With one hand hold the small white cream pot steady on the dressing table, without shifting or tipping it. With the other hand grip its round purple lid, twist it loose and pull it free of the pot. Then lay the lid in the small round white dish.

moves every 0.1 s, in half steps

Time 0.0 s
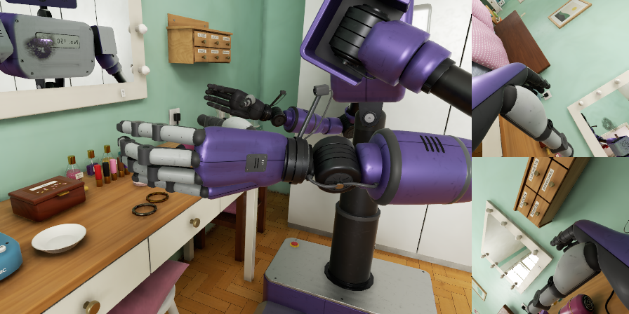C518 R490548619448482416422471555168t526482716i537682718m507683719r478684713l451681680e669593690 L470539408422492562562502578168t526519716i537318718m507317719r478316713l451319680e669548390

R502498498 L507502493
hold
L510502492500500502500i502500500m501500500r500518502l500504502
L511502494i503500500m502500500r501572489l503539511
Li504500500m503500500r503602448l510593492
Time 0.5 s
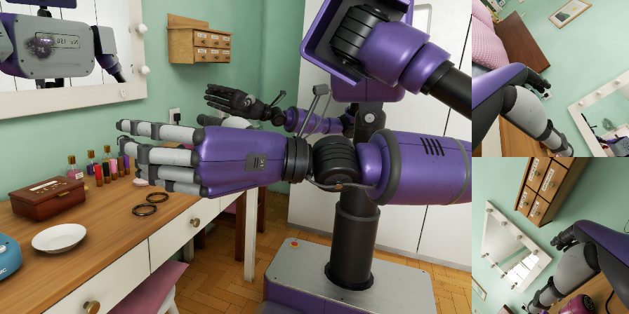C518 R490547619448482416422471555168t526482716i537682718m507683719r478684713l451681680e669593690 L469539408422492562562502579168t526518716i539318718m508317719r478347714l452332686e669550391

Lm503500500r504585407l513604443
Lr503537421l509564421
Lr501506460l502516440
Ll500499478
Lr501499497l500497493
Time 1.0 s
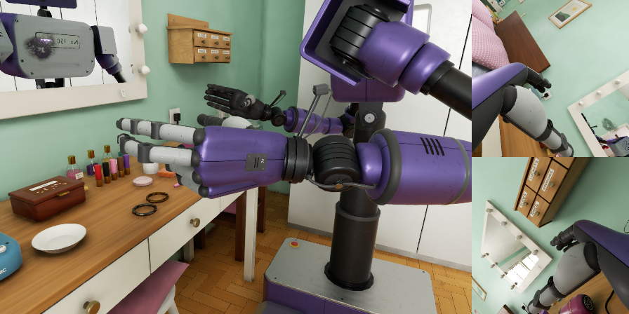C518 R490547619448482416422471555168t526482716i537682718m507683719r478684713l451681680e669593690 L469539408422492562562502579168t526519716i541318718m511317719r482430618l462433609e669550392

Ri499500500m500497500 Ll501499495
Ri496500500m500466497r500482502l500496502 Ll501500497
Ri493500499m501423474r501428488l503461511 Ll501500498
Ri492500499m503407433r503398448l510407492
Ri494501499m503435426r504416408l513396443
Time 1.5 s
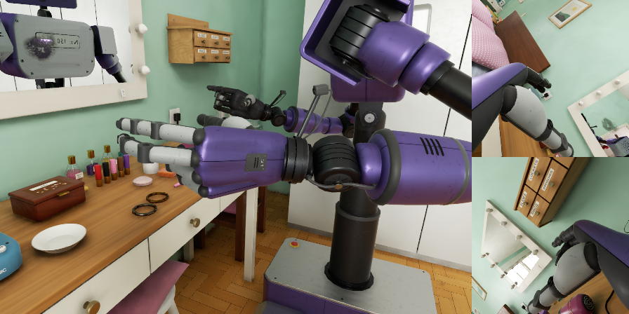C518 R490548619448483416421471555134t526481716i530682718m508602688r478607696l455631690e669593691 L469539408422492562562502579168t526519716i541318718m511317719r483429616l463432605e669550392

Rm503474449r503463422l509436421
Ri499500500r501494460l502484440
Rm501499490l500501478
Rm500500492r501500497l500503492
Rt500502501i500493502l501502495 L509504494t500498501i500503501m500502500
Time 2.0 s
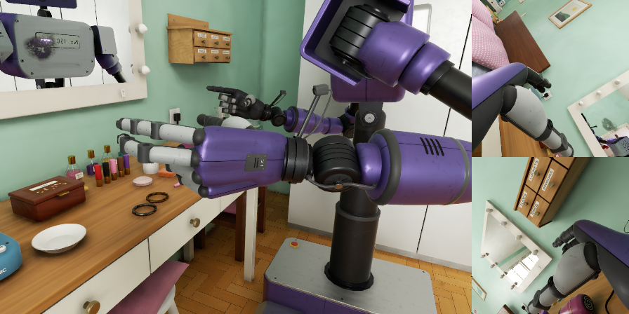C518 R490547619448482416421471555122t526481716i527682717m511576631r483570617l462568607e669593690 L469539408422492562562502579168t526519716i541318718m511317719r483429616l463432605e669550392

R493498480t500510501i500483502l501501496 L498508512496504501500t500490502i500513501m500510500e466580538
R480498454t500513502i500482502 L479514539490508500500t500489501i500514501m500512500e443618553
R468498429t500513501i500488500 L458520561486512499500t500487501i500511500m500512500e419656572
R464500418i500489500 L448520574484512501500t500489500i500510500m500512500
R465498416i500489500 L445518585480514500500t500489500i500511500m500512500
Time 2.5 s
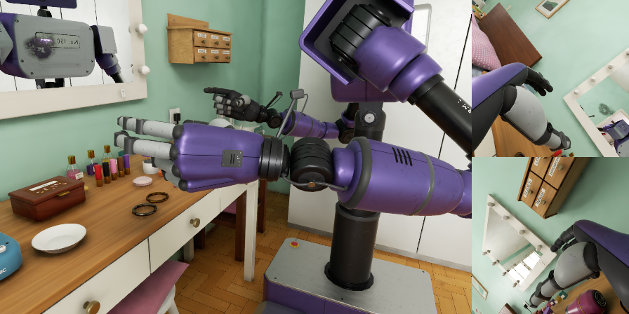C518 R483547604449482416421471554092t527498721i527658720m511576630r483570616l463568605e661599682 L459543423427499569568511572138t527500718i541338720m511335719r483429616l463432605e659567396

R463500414i500488500 L445520585480514498500t500490500i500510500m500512500
R463498414t499503498i499489500 L443520585480514498500t500490500i500510500m500512500
R463498414t500510500i500489500 L446520583478514498500t500490500i500511500m500512500
R475498438t500512500i500488500 L464512560484510499500t500490500i500510500m500512500
R491498474t500511500i500490500 L487504524t500491500i501511500m500512500
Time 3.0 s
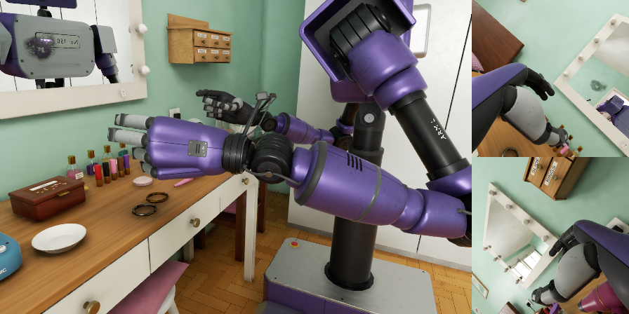C518 R474547585448482416422471555073t526508718i527639720m511576630r483570616l463568605e648607663 L446549443435511576576521562103t527485718i541355720m511355719r483429616l463432605e637585400

R503500496t500511500i500495500 Lt500491500i501511500m500512500
Rt500511500i500498500 Lt500491500i500510500m500510500
Rt500511500 Lt500490500m500505500
R502500498t500511500 Lt500501500i500502500m500501500
Rt500501500i500497500r500501499 L506498499t500492499i500507499m500506499r500500497l500500497
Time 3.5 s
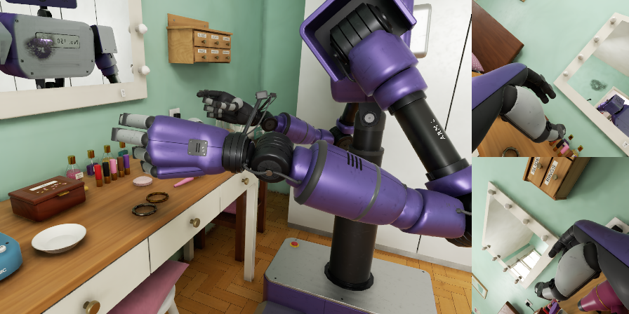C518 R474547585448482416422471555054t526525718i527635720m511576630r483570616l463568605e648607663 L447549443435511576576521562082t527475718i542366720m511366719r483429616l463432605e637586400

R505498497t501509499i501488498m500500497r500501496l500500497 L507498497t500496500i500501500m500501500r499500500l500500499
Rt500504500i499500500m500501500r499500500l500500499 Lr500500501
R504498499m500500501l500500501 Li500497500
Ri499506501r500500502
hold
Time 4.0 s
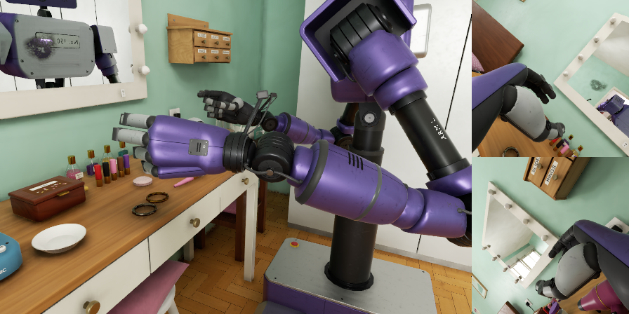C518 R475547585448482416422471555050t526529718i526634720m511576630r483570616l462568605e649607663 L447549443435511575576521562076t527470718i541367719m511367719r483429616l463432604e637585400

R499500494500502498500l501500500 L498502510496502499500
R491504480503506493500 L478508543486508499500
R486506467507508485500 L457514575478516500500
R481506460510512481500 L451516587472520499500
R479506459510512481500e471514440 L459512580468520498500
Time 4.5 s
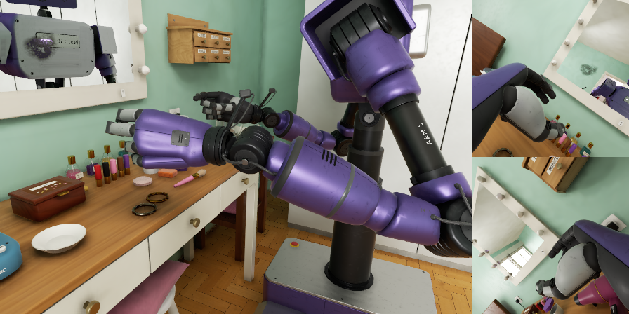C518 R470550579441493419422477559050t526529718i526634720m511576630r483570616l463568605e647610654 L439553459445525580583530548076t527470718i541367719m511367719r483429616l463432604e623589395

R481506460509512483500e467510439 L468508573468520498500
R479508461510512481500 L471506570468520498500
R479508458510512481500 L475506567468520498500
R480506456510512481500 L478504561468520498500
R479508458510512481500 L481502558467520500500
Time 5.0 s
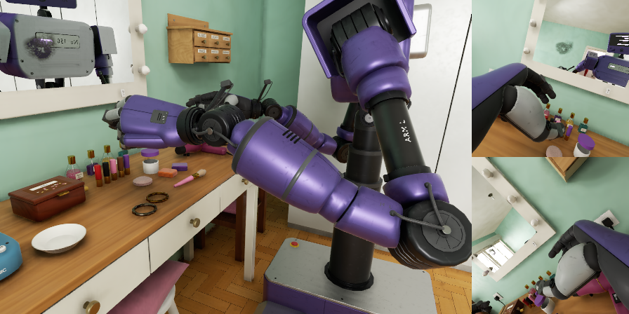C518 R464554569433511427426486566050t526529718i526634720m511576630r483570616l463568604e641613633 L432556478461549578590538521076t527470718i541367719m511367719r483429616l463432604e597584379

R479508458509510483500e450496440 L483502558467520500500
R477508457509510483500e440490462 L487500557470520498500
R477508459512512482500e431486479 L490498555470520498500
R477506457512510482500e423480490 L490498551469520500500
R478508455510510481500e417476497 L493498550469520500500
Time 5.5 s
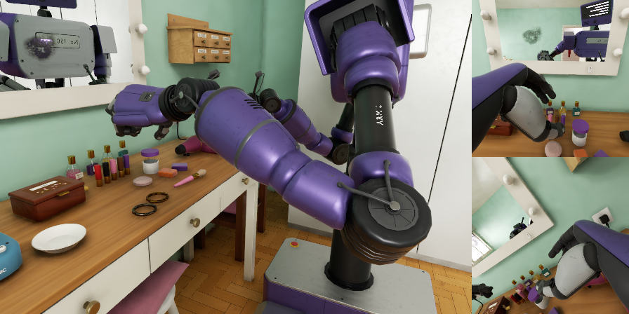C518 R457557559428528436432492573050t526529718i526634720m511576630r483570616l463568605e629611619 L429558493476570567592539492076t527470718i541367719m511367719r483429616l463432604e568569365

R476510457510510481500e410472504 L495498550469520500500
R475510459510508481500e407470505 L495496548469520500500
R477508459510506481500e409466506 L496496544471520501500
R478508463510506481500e413464506 L497496538475518502500
R484506468509504485500e426466506 L500496533482514501500e404416500
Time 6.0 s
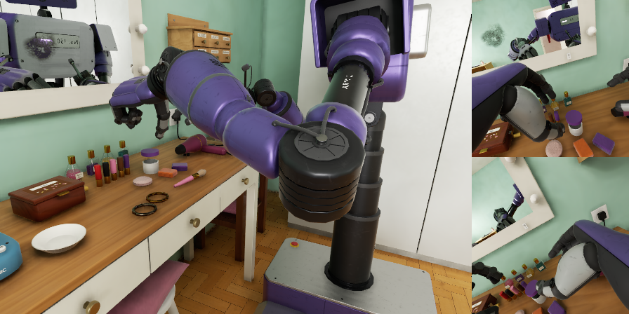C518 R451561550428544446439496579050t526529718i526634720m511576630r483570616l463568605e609604615 L428560504488587548589531465076t527470718i541367719m511367719r483429616l463432604e537544359

R486508475506504487500e440472507 L502496525486510501500e422424502
R488506477506502489500e448474507 L501496518489508502500e439454513
R488506479506502491500e450474505 L499498516489510502500e446490527
R488508477504502489500e451472503 L498500520489510502500e446520541
R486508477504504489500e449470501 L500500524487510502500e443538553
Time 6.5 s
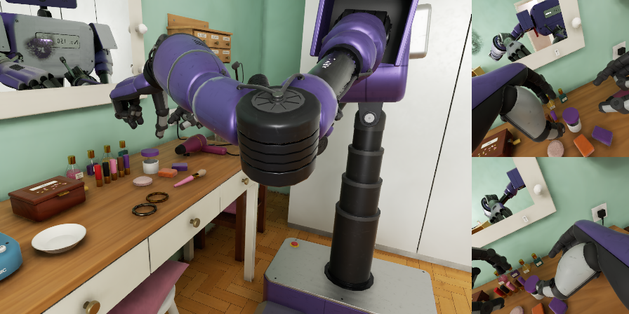C518 R447564544430553452442499582050t526529718i526634720m511576630r483570616l463568605e597598614 L427561510493593536585525453076t527470718i541367719m511367719r483429616l463432604e522531360

R486508477506504489500e449468499 L501498527487510502500e442548562
R488510475506504489500e450468497 L501498529488512500500e442554569
R484512475506504489500e449466499 L500500533486514499500e436560582
R482518474506504489500e447462500 L499500536482514501500e429562597
R482522474504504491500e450462507 L498500542479516502500e425560610
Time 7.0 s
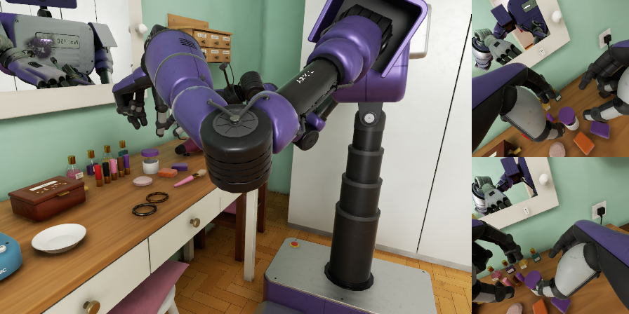C518 R442569538433561458447499585050t526529718i526634720m511576630r483570616l463568605e585590612 L427562518498598521579515440076t527470718i541367719m511367719r483429616l463432604e507541376

R485526481e457468524 L499502549475518502500e420554625
R488530490501500496500e464472540 L499506551473520501500e421544630
R491532496e469474547 L499514549476518500500e435526610
R494524497e474478542 L502518535482514501500
R499512496e485486528 L503512515
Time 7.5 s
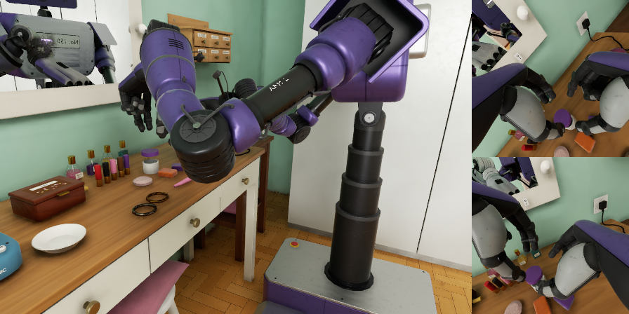C518 R439577536433562460448500586050t526529718i526634720m511576630r483570616l463568605e577583619 L426566528500600498568499427076t527470718i542367719m511367719r483429616l463432604e490547402

hold
hold
hold
hold
R502498498 L500498498500500500500
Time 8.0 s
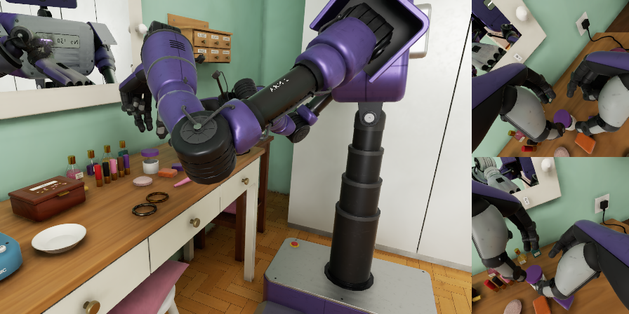C518 R439577536434563459448500585050t526529718i526634720m511576630r483570616l463568605e576582620 L426566528499600500569501427076t527470718i542367719m511367719r483429616l463432604e491548402

R502496498 L500498500
L500500500
hold
hold
hold
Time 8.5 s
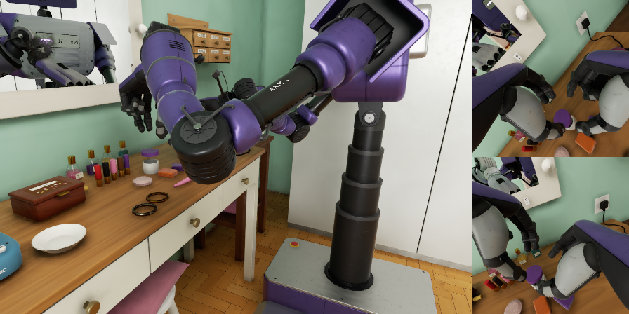C518 R439577536434563459448500585050t526529718i526634720m511576630r483570616l463568605e576582620 L426566528499600500568500427076t527470718i541367719m511367719r483429616l463432604e491548402

R487530483e471474523
R469560470502498500500e448450537
R461570470e445442534
R468558476500498500500e450444527
R477542481e456450518
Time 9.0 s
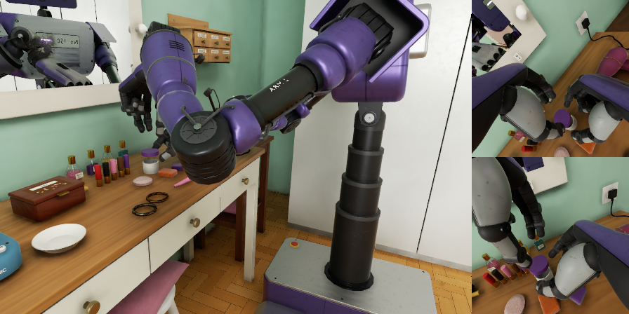C518 R431591529432562460448499586050t526529718i526634720m511576630r483570616l463568604e566572625 L426566528499600500568500427076t527470718i542367719m511367719r483429616l463432604e491548402

R479536484e463456511
R480530486e466456508
R483524491e468458508
R489518492e473464505
R491516494e481474503
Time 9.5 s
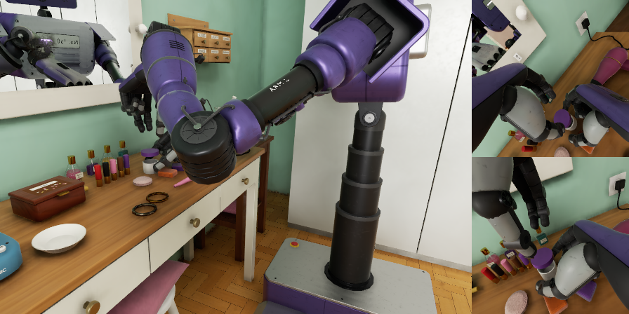C518 R427598526433562459448499585050t526529718i526634720m511576630r483570616l463568604e558563626 L426566528499600500568500427076t527470718i541367719m511367719r483429616l463432604e491548402

R494506497e488484500
hold
hold
hold
hold
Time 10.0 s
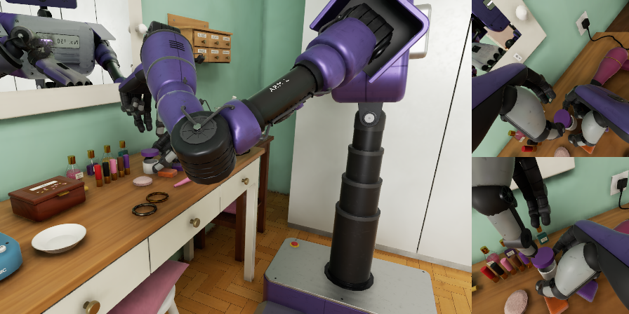C518 R426599526434563459447500585050t526529718i526634720m511576630r483570616l463568604e557561626 L426566528499600500568500427076t527470718i542367719m511367719r483429616l463432604e491548402

R502500500t500506500i500494500 L497516493
R500500500 L494534489500498500500
Rt500506500i500494500 L494544489
Rt500505500i500494500 L496540491
Rt500505500i500494500 L497532495502500500500
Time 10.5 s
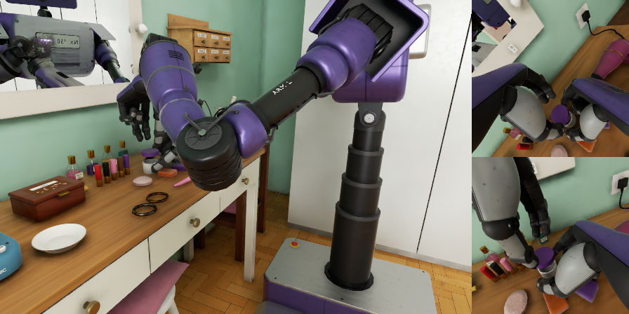C518 R426600526434563459447500585038t526537718i526626720m511576630r483570616l463568604e557561626 L424575526500600500569500428076t527470718i541367719m511367719r483429616l463432604e494550399

Rt500505500i500494500 L499528496
Rt500507500i500494500 L500526498
Rt500508500i500494500 L502524498
Rt500503500i500498500 L502520498
Rt501514497i501486497m500500498r500500497l500500498 L502516498
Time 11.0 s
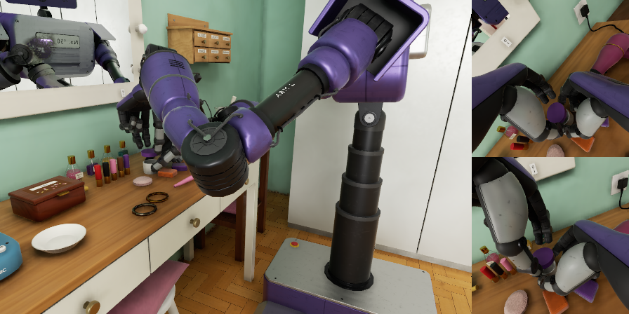C518 R426600526434563459447500585031t526543718i527623720m511576630r483570616l463568604e557561626 L424582525500600500569500428076t527470718i541367719m511367719r483429616l463432604e497553398

Rt502527493i503472492m500499494r500500495l501500495 L502516498
Rt504537489i505463488r500500495l501501495 L502514498
Rt503536490m500500494r500500495l501501496 L502510498
Rt503536490i505463489m500500494r500501495l501501496 L502508500
Rm500500494r500501495l501501496 L502504500
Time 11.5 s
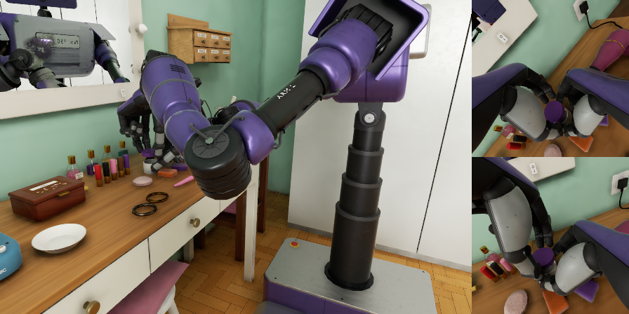C518 R426600526434563459447500585027t526545718i527621719m511575621r483570608l463570598e557561626 L424586525500600500569500428076t527470718i541367719m511367719r483429616l463432604e498554397

Rm500500495r499501495l501501496
Rm500500495r499501495l500501496
Rm500500495r499501495l500501496
Rt505536489i505464489m500501496r500501496l500501496 Lt500495499i500504500m500504500
Rm500502497r500502497l500501497 Lt500494500i500505500m500505500
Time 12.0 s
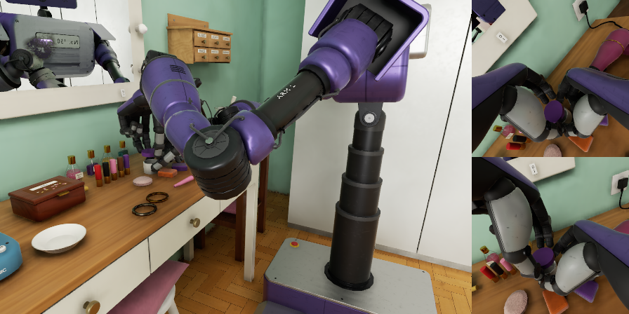C518 R426600526434563459447499585027t526545718i527621719m511576612r483572600l462572591e557561627 L424586525500600500569500428072t526467718i541369719m511369719r483429616l463432604e498554397

Li500505500m500505500
R502498498t504536490m500502498r499503498l500501499 Lt501496500i500505500m500505500
Lt501496500i500505500m500505500
Lt500496500i500505500m500505500
Lt500501500i500505500m500505500
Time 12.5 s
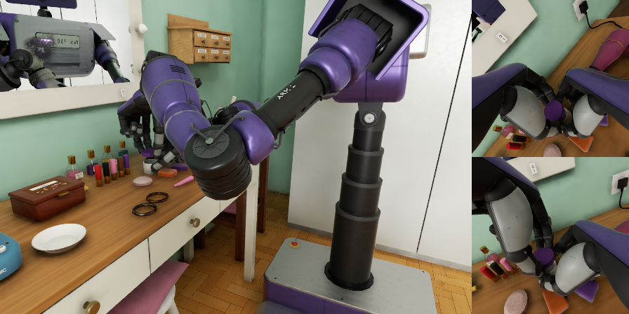C518 R426600526434563459447500585029t526545718i527621719m511578610r482574598l461573589e557561626 L424586525500600500569500428059t526462718i542377719m511376719r483429616l463432604e498554397

Li500505500m501500500
Lt501486498i499505499m500505498r500500498l501500499
R502498500r500501499l502498503 Lt502471494i499509497m500510496r500500495l501499495
Lt503461490i498515496m499516495
Rl502498503 Lt503464491r500500495l501499496
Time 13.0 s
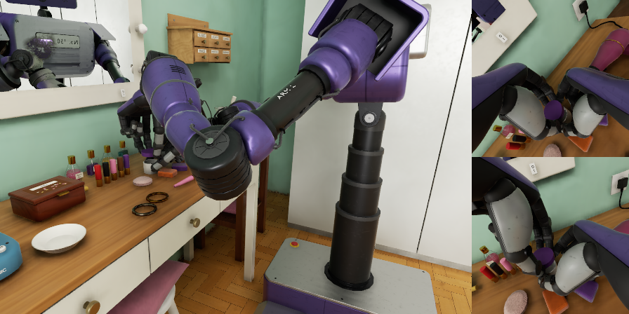C518 R426600526434563459447500585029t526545718i527621719m511578610r483575598l462571591e557561626 L424586525500600500569500428055t526459717i542379719m511378719r483429611l463431599e498554397

Rl502498502 Lt503464491i498517496m499518495r499500495l501499496
Rl502498502 Lr499499495l501499496
Rl502498502 Lr500499495l500499496
Lm500517494r500499495l500499496
hold
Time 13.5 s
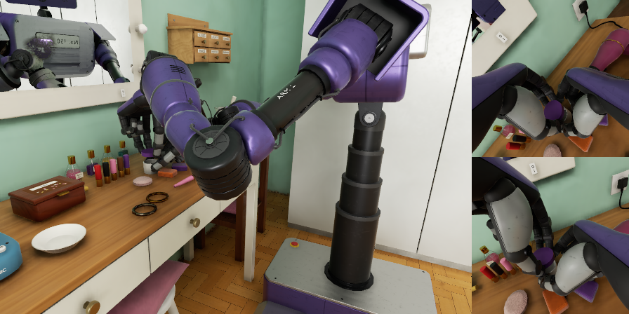C518 R426600526434563459447500585029t526545718i527621719m511578610r483575599l463569593e557561626 L424586525500600500569500428055t526460717i542379719m511378719r483429603l462429593e498554397

Lr499499495l500499496
hold
Lr500498497l500498497
hold
Lr499497499
L502498498500496500500
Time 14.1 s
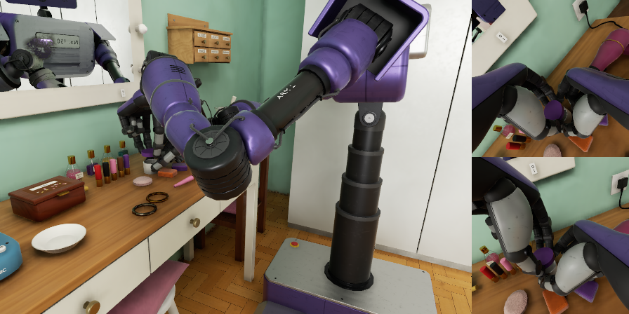C518 R426600526434563459447500585029t526545718i527621719m511578610r483575599l463568593e557561626 L424586525500600500569500428055t526460717i542379719m511378719r482426598l461426589e498554397

R502500498 L502506498500484500500
R502502500 L502514500500472500500
L502514498500466500500
R502502500 L500514498498466500500t508464491r500499499
L501514496498464500500t512464491
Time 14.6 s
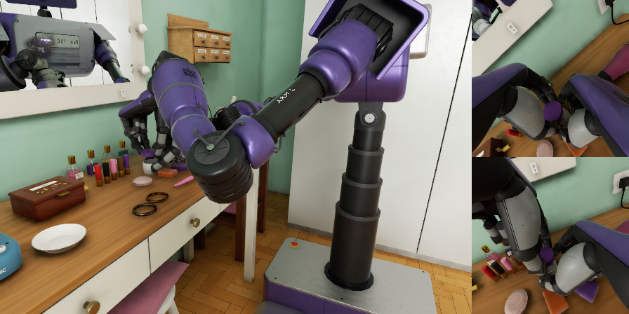C518 R426600526434563458446500584028t525546717i528622720m511578610r483575599l463568593e557561627 L424586526500600501583501445054t519459717i542380719m512377719r482425598l461426589e499558400

L501512496498464500500
L501512496496462499500t516465491m498520494
L500512498496462497500
L500512498496462497500t519465492
L502512498496460497500
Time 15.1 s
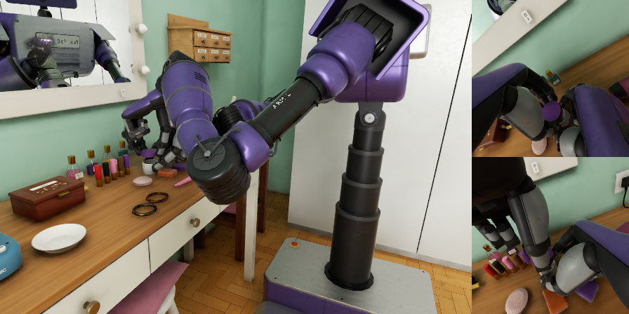C518 R426600525435563456444501583027t522548716i528622720m511578610r483575599l463568593e557561628 L424586526499600502597501475054t515459716i543381719m512376719r482425598l461426589e497563409

L503512496496458497500t523464492
L504512499496462497500e479508557
L504512499496472499500t525464491i496514497e481498539
Le486502530
hold
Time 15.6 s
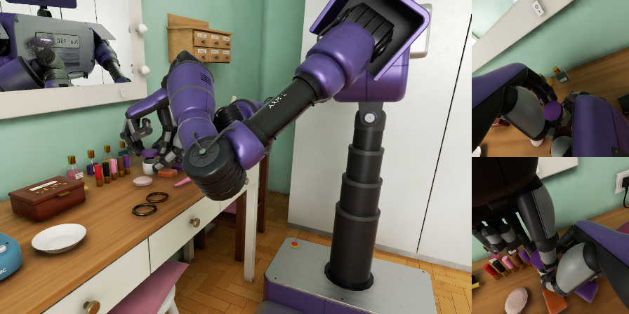C518 R426600525436563456444501583027t522548716i528622720m511578610r483575599l463568593e557561629 L424586525498600501600502493055t522459717i542379719m511377719r482425598l461426589e495564416

hold
Li497518495
R501504496 Lt506465491i497520495m500516495e488492510
L506514503e480472496
Lt502465491e478464490
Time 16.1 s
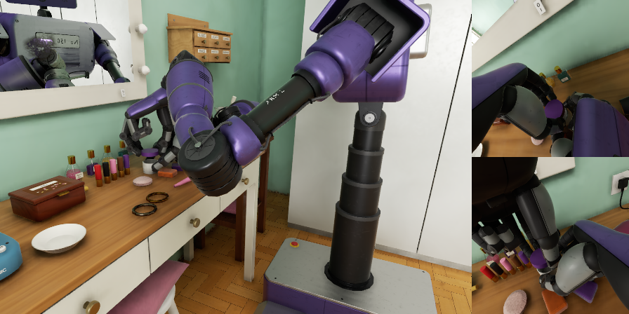C518 R426600526434563459447499584027t524547717i527622720m511578610r483575599l463568593e557561627 L423586525498600500600502496054t534459717i541377719m510379719r482425598l461426589e492560415

Le478464490
Lt501466491i498520495e479464490
Le481464490
Le481464490
Lt501466491e483466493
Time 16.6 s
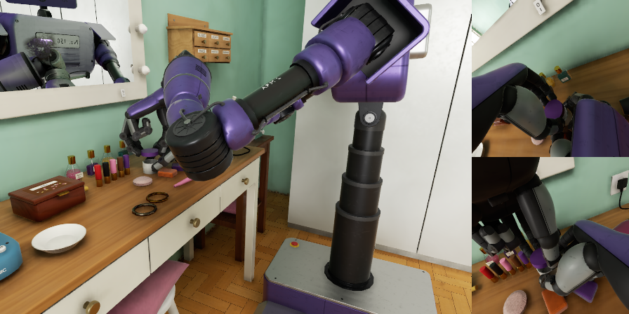C518 R426600526434563459447499585027t525547717i527622720m511578610r483575599l463568593e557561627 L424586525498600500600502497054t533459717i541377719m510379719r482425598l461426589e487549409

Le483466493
Lt500466491e483464495
Le485466495
Lt499466491e484466497
Le484468499
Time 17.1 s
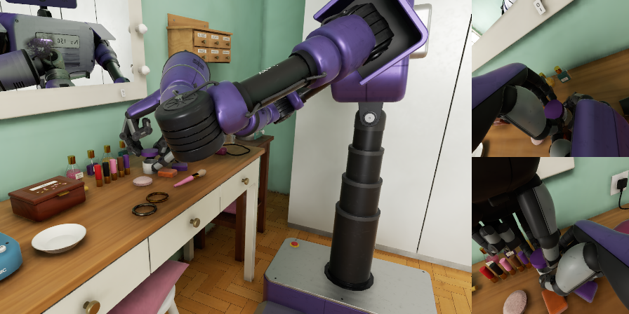C518 R426600526434563459447499585027t525547717i527622720m511578610r483575599l463568593e557561627 L424586525498600500600502497055t531459717i541377719m510378719r482425598l461426589e483537405

Le486468499
Lt499466491e486468501
Le486468501
Le487472504
Le487470504
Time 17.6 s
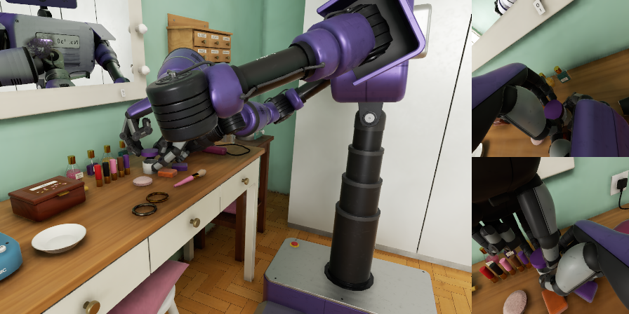C518 R426600526434563459447499585027t525547717i527621720m511578610r483575599l463568593e557561627 L424586526498600500600502497055t529458717i541377719m510378719r482425598l461426589e480527403

Le487468506
Lt500466491e487470506
L505514497501498496500e488478512
L505514497501490496500e485492524
L505514497500482498500t500467492i498519496m501518494e481498535
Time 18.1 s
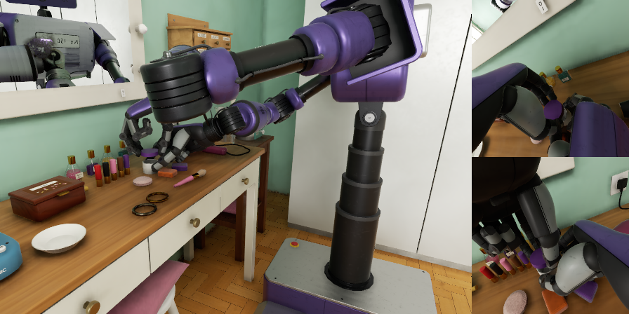C518 R426600526434563459447499585027t525546717i527621720m511578610r483575599l463568593e557561627 L424586526499600501600501502055t527458717i541378719m510378719r482425598l461426589e478518402

L507514497498478498500e478504543
L505514497498478498500
hold
hold
L507506497498486498500
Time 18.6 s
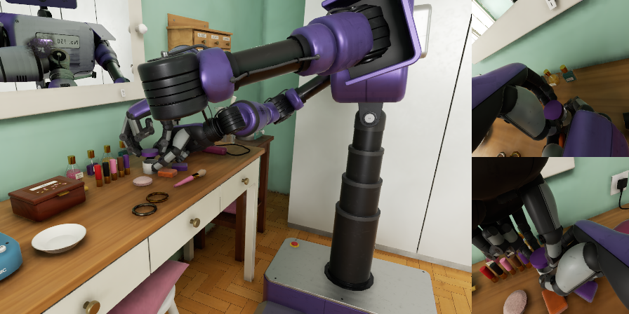C518 R426600526434563459447499585027t525546717i527621720m511578610r483575599l463568593e557561627 L424586526499600501599501515055t526459717i542378719m511377719r482425598l461426589e475518407

L507498497498468498500
L504498499498446498500e469522590
L506498501496432497500e459502610
L506498503496436497500e458474606
L506500503496446497500e458442592
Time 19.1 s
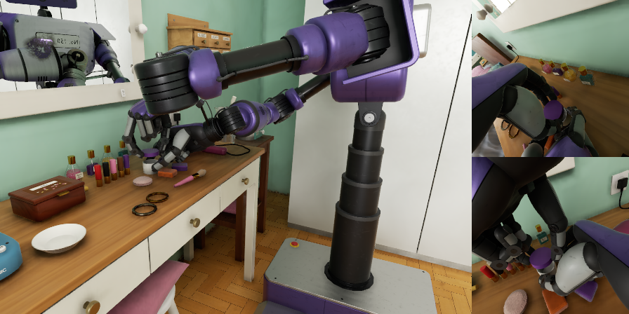C518 R426600526434563459447499585028t525546717i527621720m511578610r483575599l463568593e557561627 L424586525498600502582500558055t525459717i542378719m511377719r482425598l461426589e468517423

L504500503497450495500e462422584
L504500501497446493500e466410585
L504498501497440493500e471412590
L504498501499448496500e479436578
L504498501499474496500
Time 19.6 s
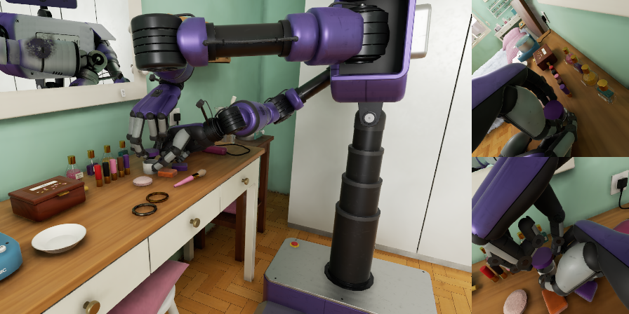C518 R426600526434563459447499585028t525546717i527621719m511578610r483575599l463568593e557561627 L424586525498600501541500591055t526459717i542378719m511377719r482425598l461426589e461496440

hold
hold
hold
Lt502481496i499510498m500510497e497492518
Lt500498500i500501500m500501500l500500501
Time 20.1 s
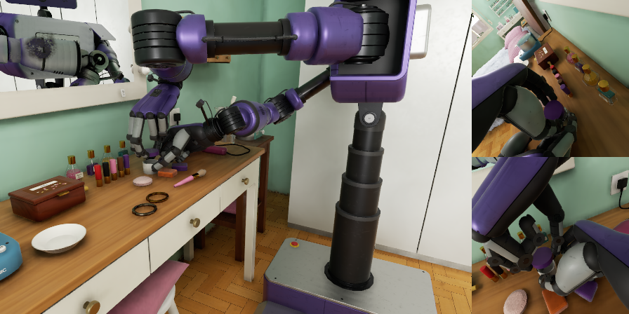C518 R426600526434563459447499585028t525546717i527621719m511578610r483575599l463568593e557561627 L424586525499600500541500591056t526459717i542378719m511377719r482425598l461426589e461494441

Lt500501500i500499500m500499500l500500501e497486518
L504496499500502498500t499502500i499498500m500498500l501500500e497480518
L504488499500514498500t499503500i499497500m500497500l501500500e498462510
L504482499500532498500t500507500i499494500m500494500r500501503l501501502e502452498
L502482498500558500500t500505500i499495500m500494500r500503507l501503505e508456469
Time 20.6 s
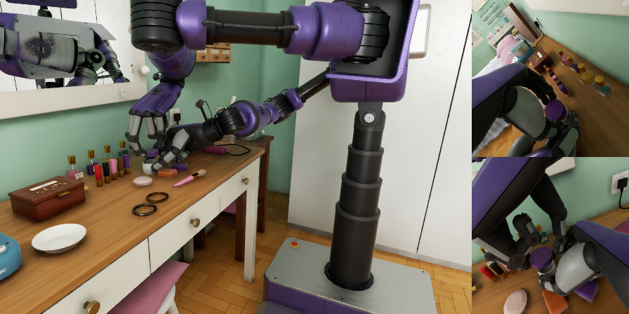C518 R426600526434563459447499585028t526545717i527620719m511578610r483575599l463568593e557561627 L424584526500600500556500583068t526465718i542371720m511371720r482426600l461427590e461485440

L502490498500580500500i500496500m500497500r501506508l502504510e514476434
L505502497500590500500i500499500r500503510l501502505e521498410
Re498500500 L501498496502590500500i500501500m500501500r500500507l502503506
L503496496504590501500r499499506l501502505e539510389
L502490498506590501500r500500504
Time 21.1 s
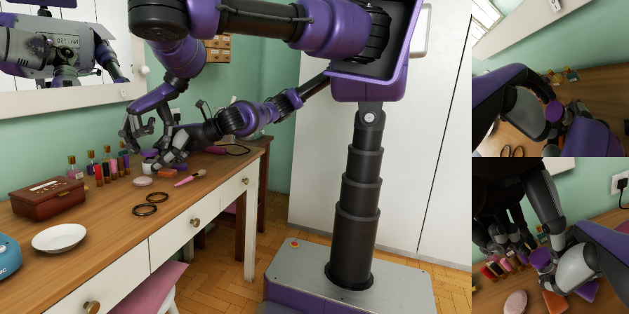C518 R426600526434563459447499585028t526545717i527620719m511578610r483575598l463568593e557560626 L424583526501600498599500513071t526467718i541370720m511369720r483429613l463432601e468479415

L505500495504584501500r500500504l500500503
Re498502498 L501500496506580501500l500499502e548514407
L501496496508560501500
hold
L501496496508502501500l501500501
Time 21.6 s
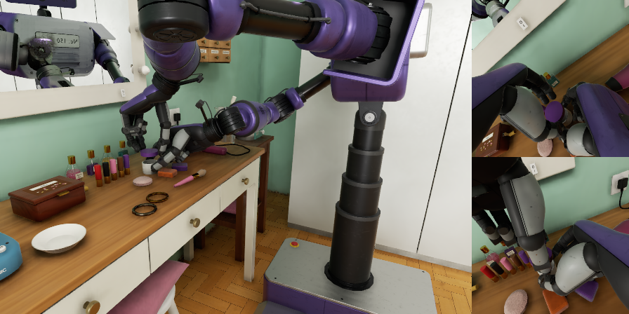C518 R426600526434563459447499585028t526545717i527620719m511578610r483575598l463568593e557560626 L424583525500600499592499461071t526467718i541370720m511369720r483429616l462432604e479481393

hold
hold
L502504498t500492500i500509500m500509500
L502508498500500500500t500488500i500513500m500513500
L502508498t500489500i500513500m500513500
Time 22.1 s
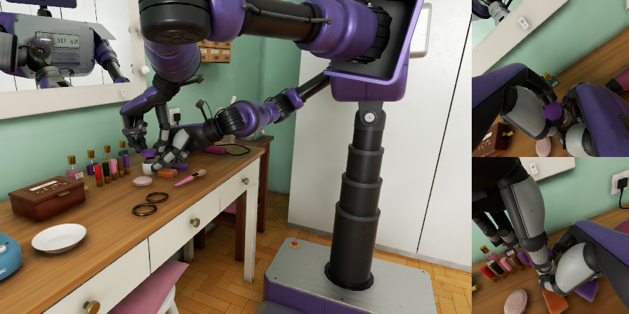C518 R426600526434563459447499585028t526545717i527620719m511578610r483575598l463568593e557560626 L424584526500600500593500462056t526460718i542379720m511376720r483429616l463432604e480482392

L502504498t500501500i500502499m500502499
Lt501488497i499505498m500506497r500500497l500499498
Lt502474494i498511497m499512495r500500495l501500495
Lt503464491i498517496m499518494r500500495l501499495
L504502499500494500500r500500495l501499496
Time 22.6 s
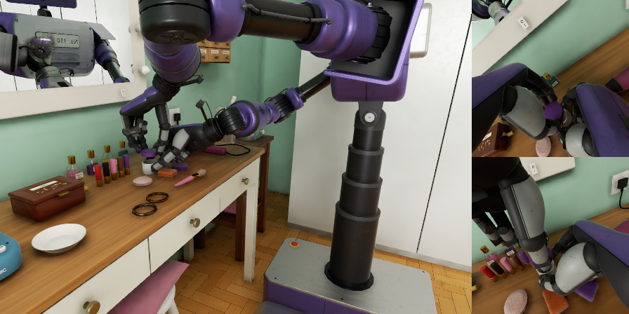C518 R426600526434563459447499585028t526545717i527620719m511578610r483575598l463568593e557560626 L424584526500600500593500462054t526458717i541380719m511377719r483429611l463431600e480482392

L502504498500468500500t503465491i498518496m500519494r500499495l501499496
L502504498500438500500r500499495l501499496e449498586
Re498504498 L502504498498424500500r500499495l501499496
L504504499494422499500r499499495l500499496e438504625
L504504501494424497500
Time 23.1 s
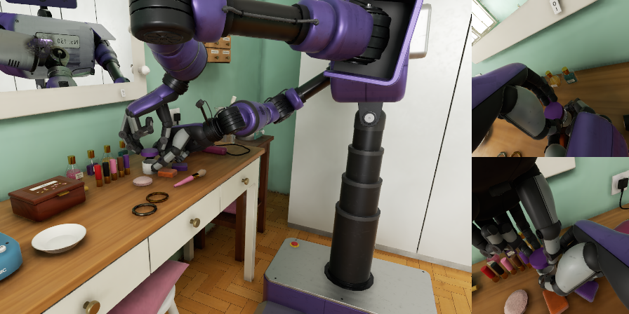C518 R426600526434563459447499585028t525545717i528620719m511578610r483575598l463568593e557561626 L424584525499600503598500521053t526458717i542381720m511377719r483428603l463429593e471481408

L506506501494424497500r499499495l500499496e448516635
L506504501493424497500
L506506501493424497500i497518495r500498497l500499497e462512629
L508506501495424495500e470482629
Re497498495 L508504501495428495500r499497499l500499499e479450624
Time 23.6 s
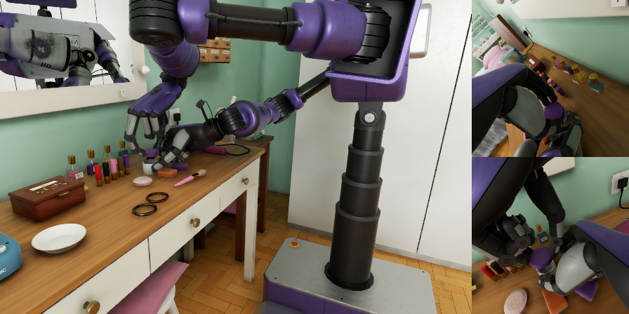C518 R426600526434563459447499585028t526545718i527620719m511578610r483575598l463568593e557561627 L423584525498600502559499581053t527458717i542381719m511377719r483427599l462428589e463481434

Re497496495 L508500501495448495500e487448601
L508496501497468495500e493476570
L506494501
L506496501499498496500
hold
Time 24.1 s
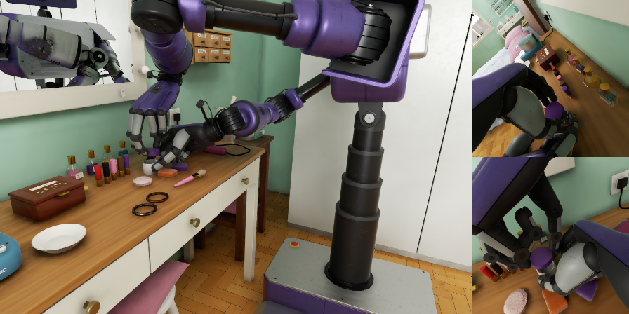C518 R426600526434563459447499585028t526545718i527620719m511578610r483575598l463568593e557561627 L424583525499600500540500591053t527458718i542381719m511378719r482425598l461427589e461473445

hold
hold
L502498498500500500500
L502492498
Re500500498 L502478500t501465490i498517496r500499499e499492518
L502462500e502468521
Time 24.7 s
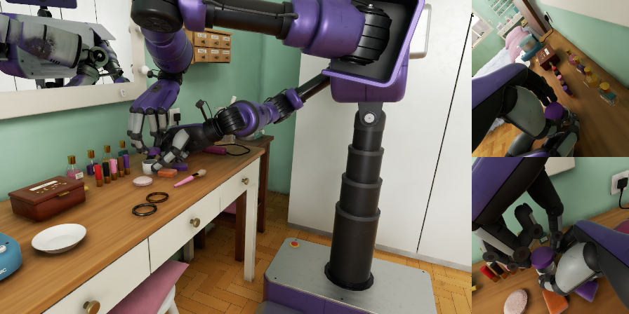C518 R426600526434563459447499585028t526545718i527620719m511578610r483575598l463568593e557561627 L424582525500600500541500591053t527458718i542381719m511378719r482425598l461427589e462471445

L502448500e505458519
L502452498e503472519
L502476498e499496518
Le496510524
hold
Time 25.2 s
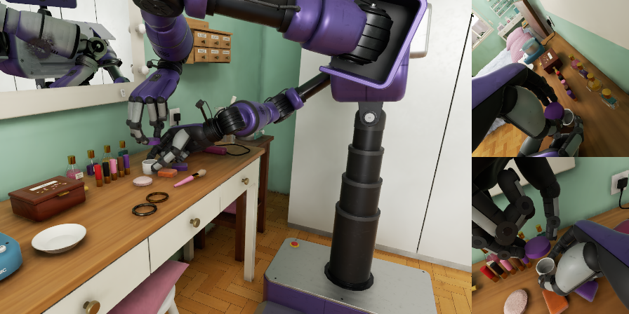C518 R426600526434563459447499585028t526545718i527620719m511578610r483575598l463568593e557561626 L424573525500600501541500591053t526458718i542381719m511377719r482425598l461427589e463464445

hold
R502500500t502518496i502482496r500500499l500499501 L498484469
R502498500t500501500i500499500l500500501 L491474437
Rt500499500i500501500l500501500 L489470408502508500500e516492426
Rt500498500i500503500l501501500 L487476396500516500500e523492407
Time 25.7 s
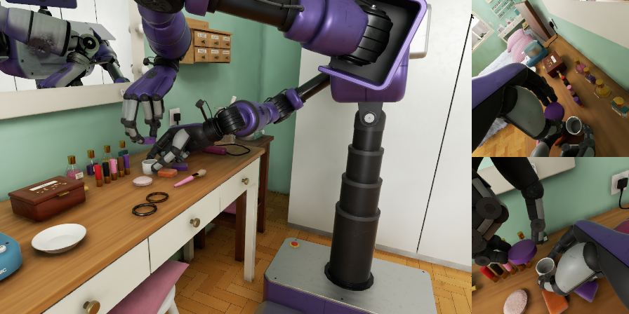C518 R426600526434563459447499585031t526543718i527622720m511578610r483575598l462568593e557561627 L422570514499600500543500590053t526458718i542381719m511377719r482425598l461427589e466462433

Rt500497500i500503500l501500500 L488482392500524498500e529502398
Rt500491500i500508500m500499505r500499503l501500503 L484488389498528498500e534512394
R500496498t500486500i500512500m500498512r500494506l501499506 L484494387498532500500e543516392
Rt500489500i499509500m500497513r500497510 L488498392498534502500e549524391
Rt500495500m500500511r500499506l502498504 L489500396498534502500e554528398
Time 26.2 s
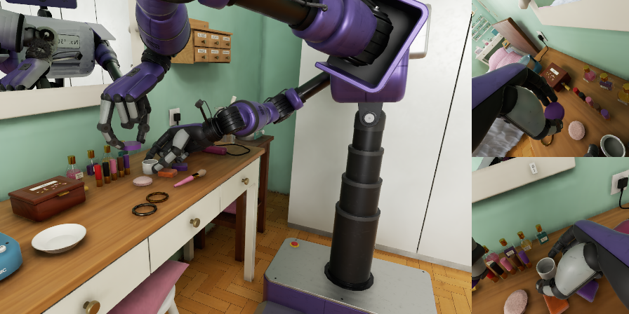C518 R426600526434563459447500585049t527530718i527634720m511576621r483570605l462568598e557561626 L418567486501600501567499574053t526458718i542381719m511377719r482425598l461427589e480464397

R504494501m500500508r500500504l501500503 L486498400498534502500e559530403
R509492504r500500504l501500503 L488502400498532502500e564540406
R511480506m500500503 L486500402499532504500e572544408
R519472510r499500504l501501503 L490502402499532504500e577552413
R522462512r499500504 L487500404499532504500e580552421
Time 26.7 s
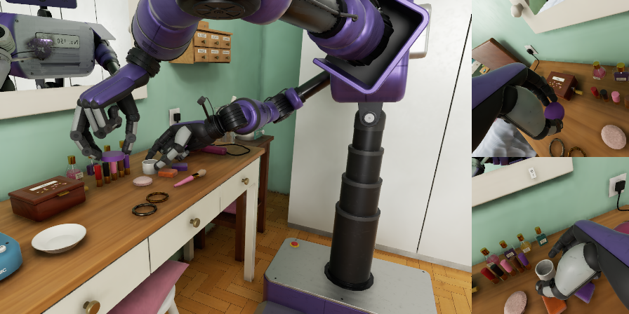C518 R428596527434563459447499585050t526529718i526634720m511576629r483571612l463567602e557560629 L414568460501600500588499547053t526458718i542381719m511377719r482425598l461427589e503476367

R529454518r500500504l500501502e496490532 L487502404500532502500
R536442525e483464548 L487504404502534502500
R543430532r500500501e481454559 L488504402501534504500
R548424537e489466559 L488504398501534504500
R548428539e494472556 L488506398501534504500e571542467
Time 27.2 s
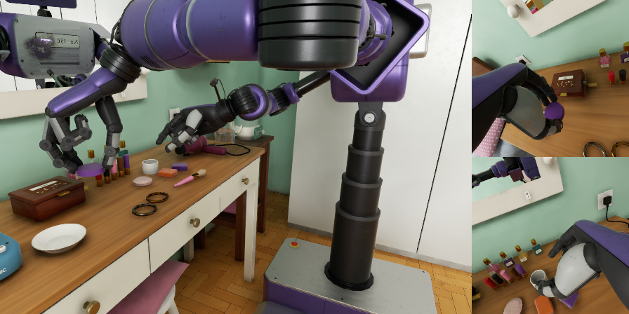C518 R437583534433562459447499585050t526529718i526634720m511576630r483571615l462568604e554554641 L411569437502600500598498518053t526458718i542381719m511377719r482425598l461427589e530495348

R542436536e485454558 L487510398501534504500e562530475
R533444531e483448550 L486514400501534504500e548524483
R528454526e491464539 L486516402501532504500e537520489
R520470514 L486528410501528504500e521512494
L490544423501524504500
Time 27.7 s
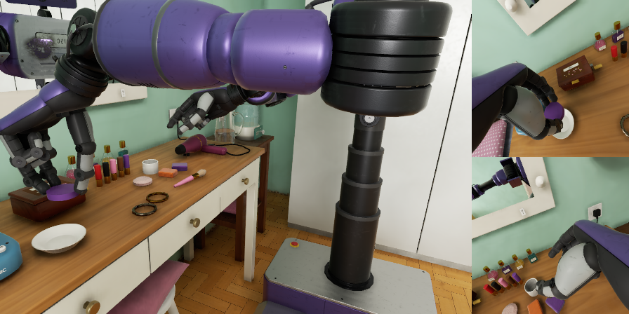C518 R447567543434562459447500585050t526529718i526635720m511576630r483571615l462568605e552544652 L407574410501600500598499480053t526458718i542381719m511377719r482425598l461427589e548504342

L493558450501514504500
L496562477
L501542496
hold
L502498500
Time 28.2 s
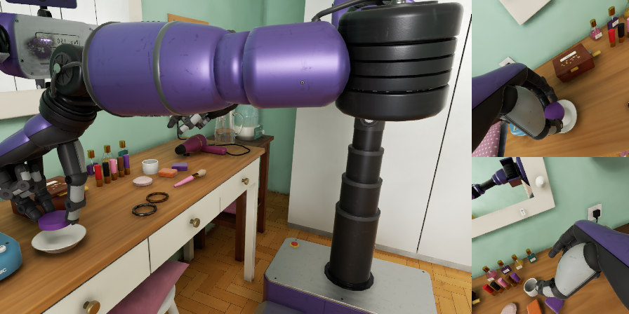C518 R447568543434563459447500585050t526529718i526634720m511576630r483571615l462568605e552544652 L405586403500600501596500474053t526458718i542381719m511377719r482425598l461427589e550505341

hold
hold
L500512502
L497530506498500500500
L497540506e455482512
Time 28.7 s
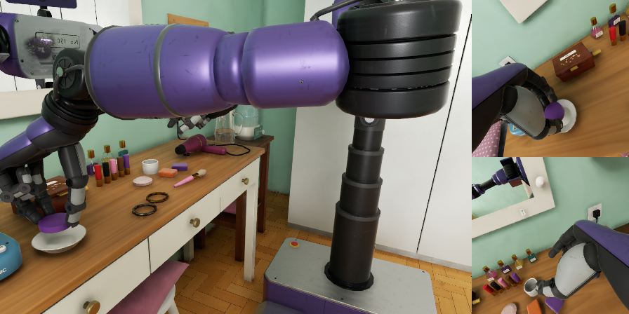C518 R447567543434563459447499585050t526529718i526634720m511576630r483571615l462568605e552544652 L405589404500600500597500474053t526458718i542381719m511377719r482425598l461427589e549504341

L500536502e461490511
L500526498e468484508
L502518498e468480508
L504512501e468478508
L502504500
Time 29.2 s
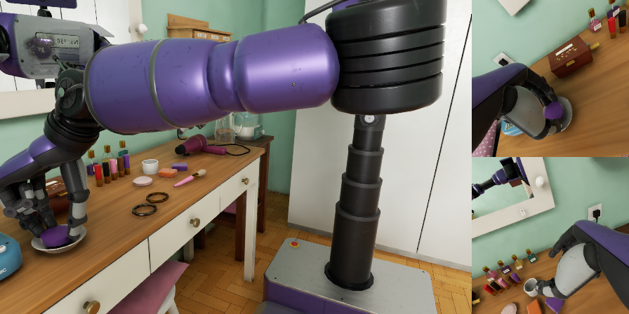C518 R446567543434563459447500585050t526529718i526635720m511576630r483571615l462568605e552544652 L404597404500600499597500474053t526458718i542381719m511377719r482425598l461427589e548503342

hold
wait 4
L502496500
hold
L502496500
hold
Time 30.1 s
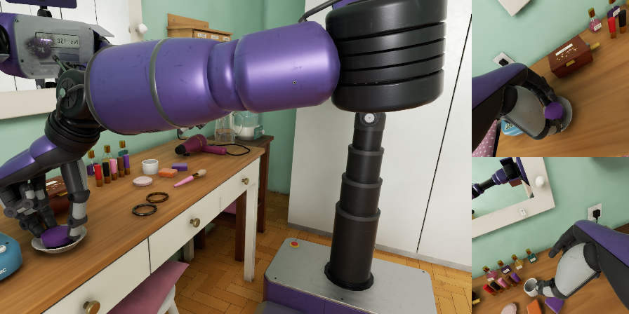C518 R447568543434563459447500585050t526529718i526634720m511576630r483571615l462568605e552544652 L404597404500600499597500474053t526458718i542381719m511377719r482425598l461427589e548503342

hold
Lt501476495i498511498m500512497
L502498498500502500500t500494499i500503499m500503499
Lt500501500i500499500m500499500l500500501
Lt500502500i500498500m500498500l500500501
Lt500503500i500497500m500497500l501500500
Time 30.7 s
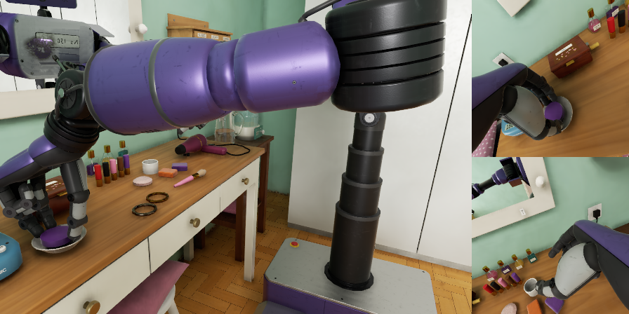C518 R447568543434563459447500585050t526529718i526634720m511576630r483571615l462568605e552544652 L404596404500600499596500473057t525461718i542379720m511375720r482425598l461427589e548503342

Lt500504500i500493500m500495500r500501502l501501501
L504498501t501504500i499492500r500504505l501503506
L504496501t501504500i499492500r500503511l501502505
L502482500i499493500r500500508l502503509
L502466498i500498500m500502500r500501505l501501506
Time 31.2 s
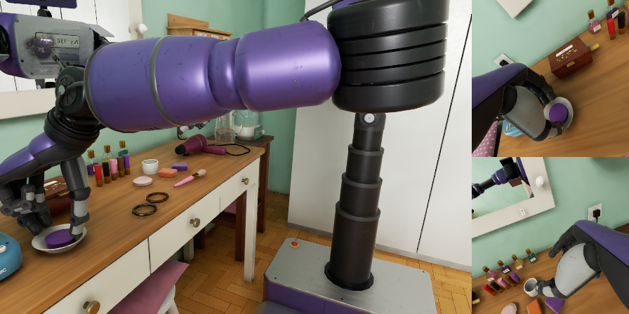C518 R446568543434563459447500585050t526529718i526634720m511576630r483571615l462568605e552544652 L404594404500600499596500473068t526465718i541370719m511371720r483427608l462431597e548503342

L506444499502500500500t500499500i500502500r500500504l501500505
L513430498503500505500l501500503
L530422491506500513500r500500504l501500503
L550420485510500522500r500500503l501500503e574520485
L563428479515500527500r500501503l501501502e601510482
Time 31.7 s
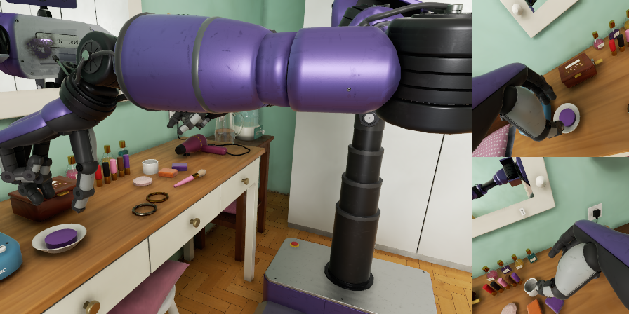C518 R447568543434563459447500585050t526529718i526634720m511576630r483571615l462568605e552544652 L411575402486599504596515474065t526464718i541372719m511373719r483428613l463431603e563507339

L567440478519502530500r500501502l501501502e610510488
L563454479517502528500r500501502e600526498
L555460480516500523500
L535476488512500512500
R502498500 L513492496506502501500
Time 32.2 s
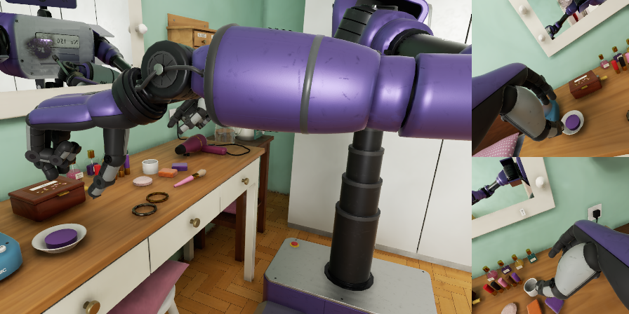C518 R447567543434563459447499585050t526529718i526634720m511576630r483571615l462568605e552544652 L422564399464592515589539477065t526464718i541373719m511373719r483429616l463432605e595515339

hold
hold
hold
hold
L504498499
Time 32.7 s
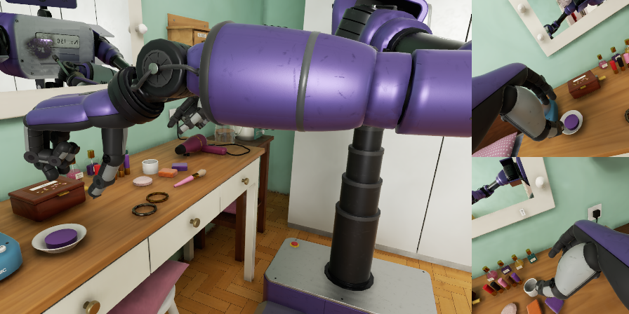C518 R447567543434563459447500585050t526529718i526634720m511576630r483571615l462568605e552544652 L422564399466593515590537477065t526464718i541373719m511373719r483429616l463432605e594514338

hold
L505498497
hold
hold
hold
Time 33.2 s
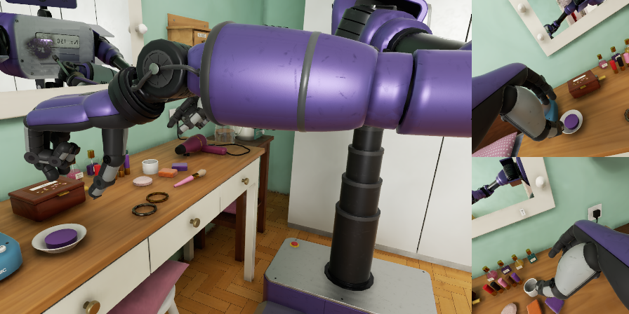C518 R446568543434563459447500585050t526529718i526634720m511576630r483571615l462568605e552544652 L422565399466593515590537477065t526464718i541373719m511373719r483429616l463432605e594514338

hold
hold
hold
hold
hold
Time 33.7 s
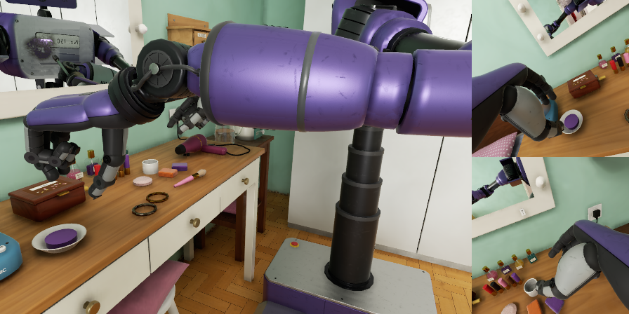C518 R446567543434563459447500585050t526529718i526634720m511576630r483571615l462568605e552544652 L422565399466593515590537477065t526464718i541373719m511373719r483429616l463432605e594514338

done
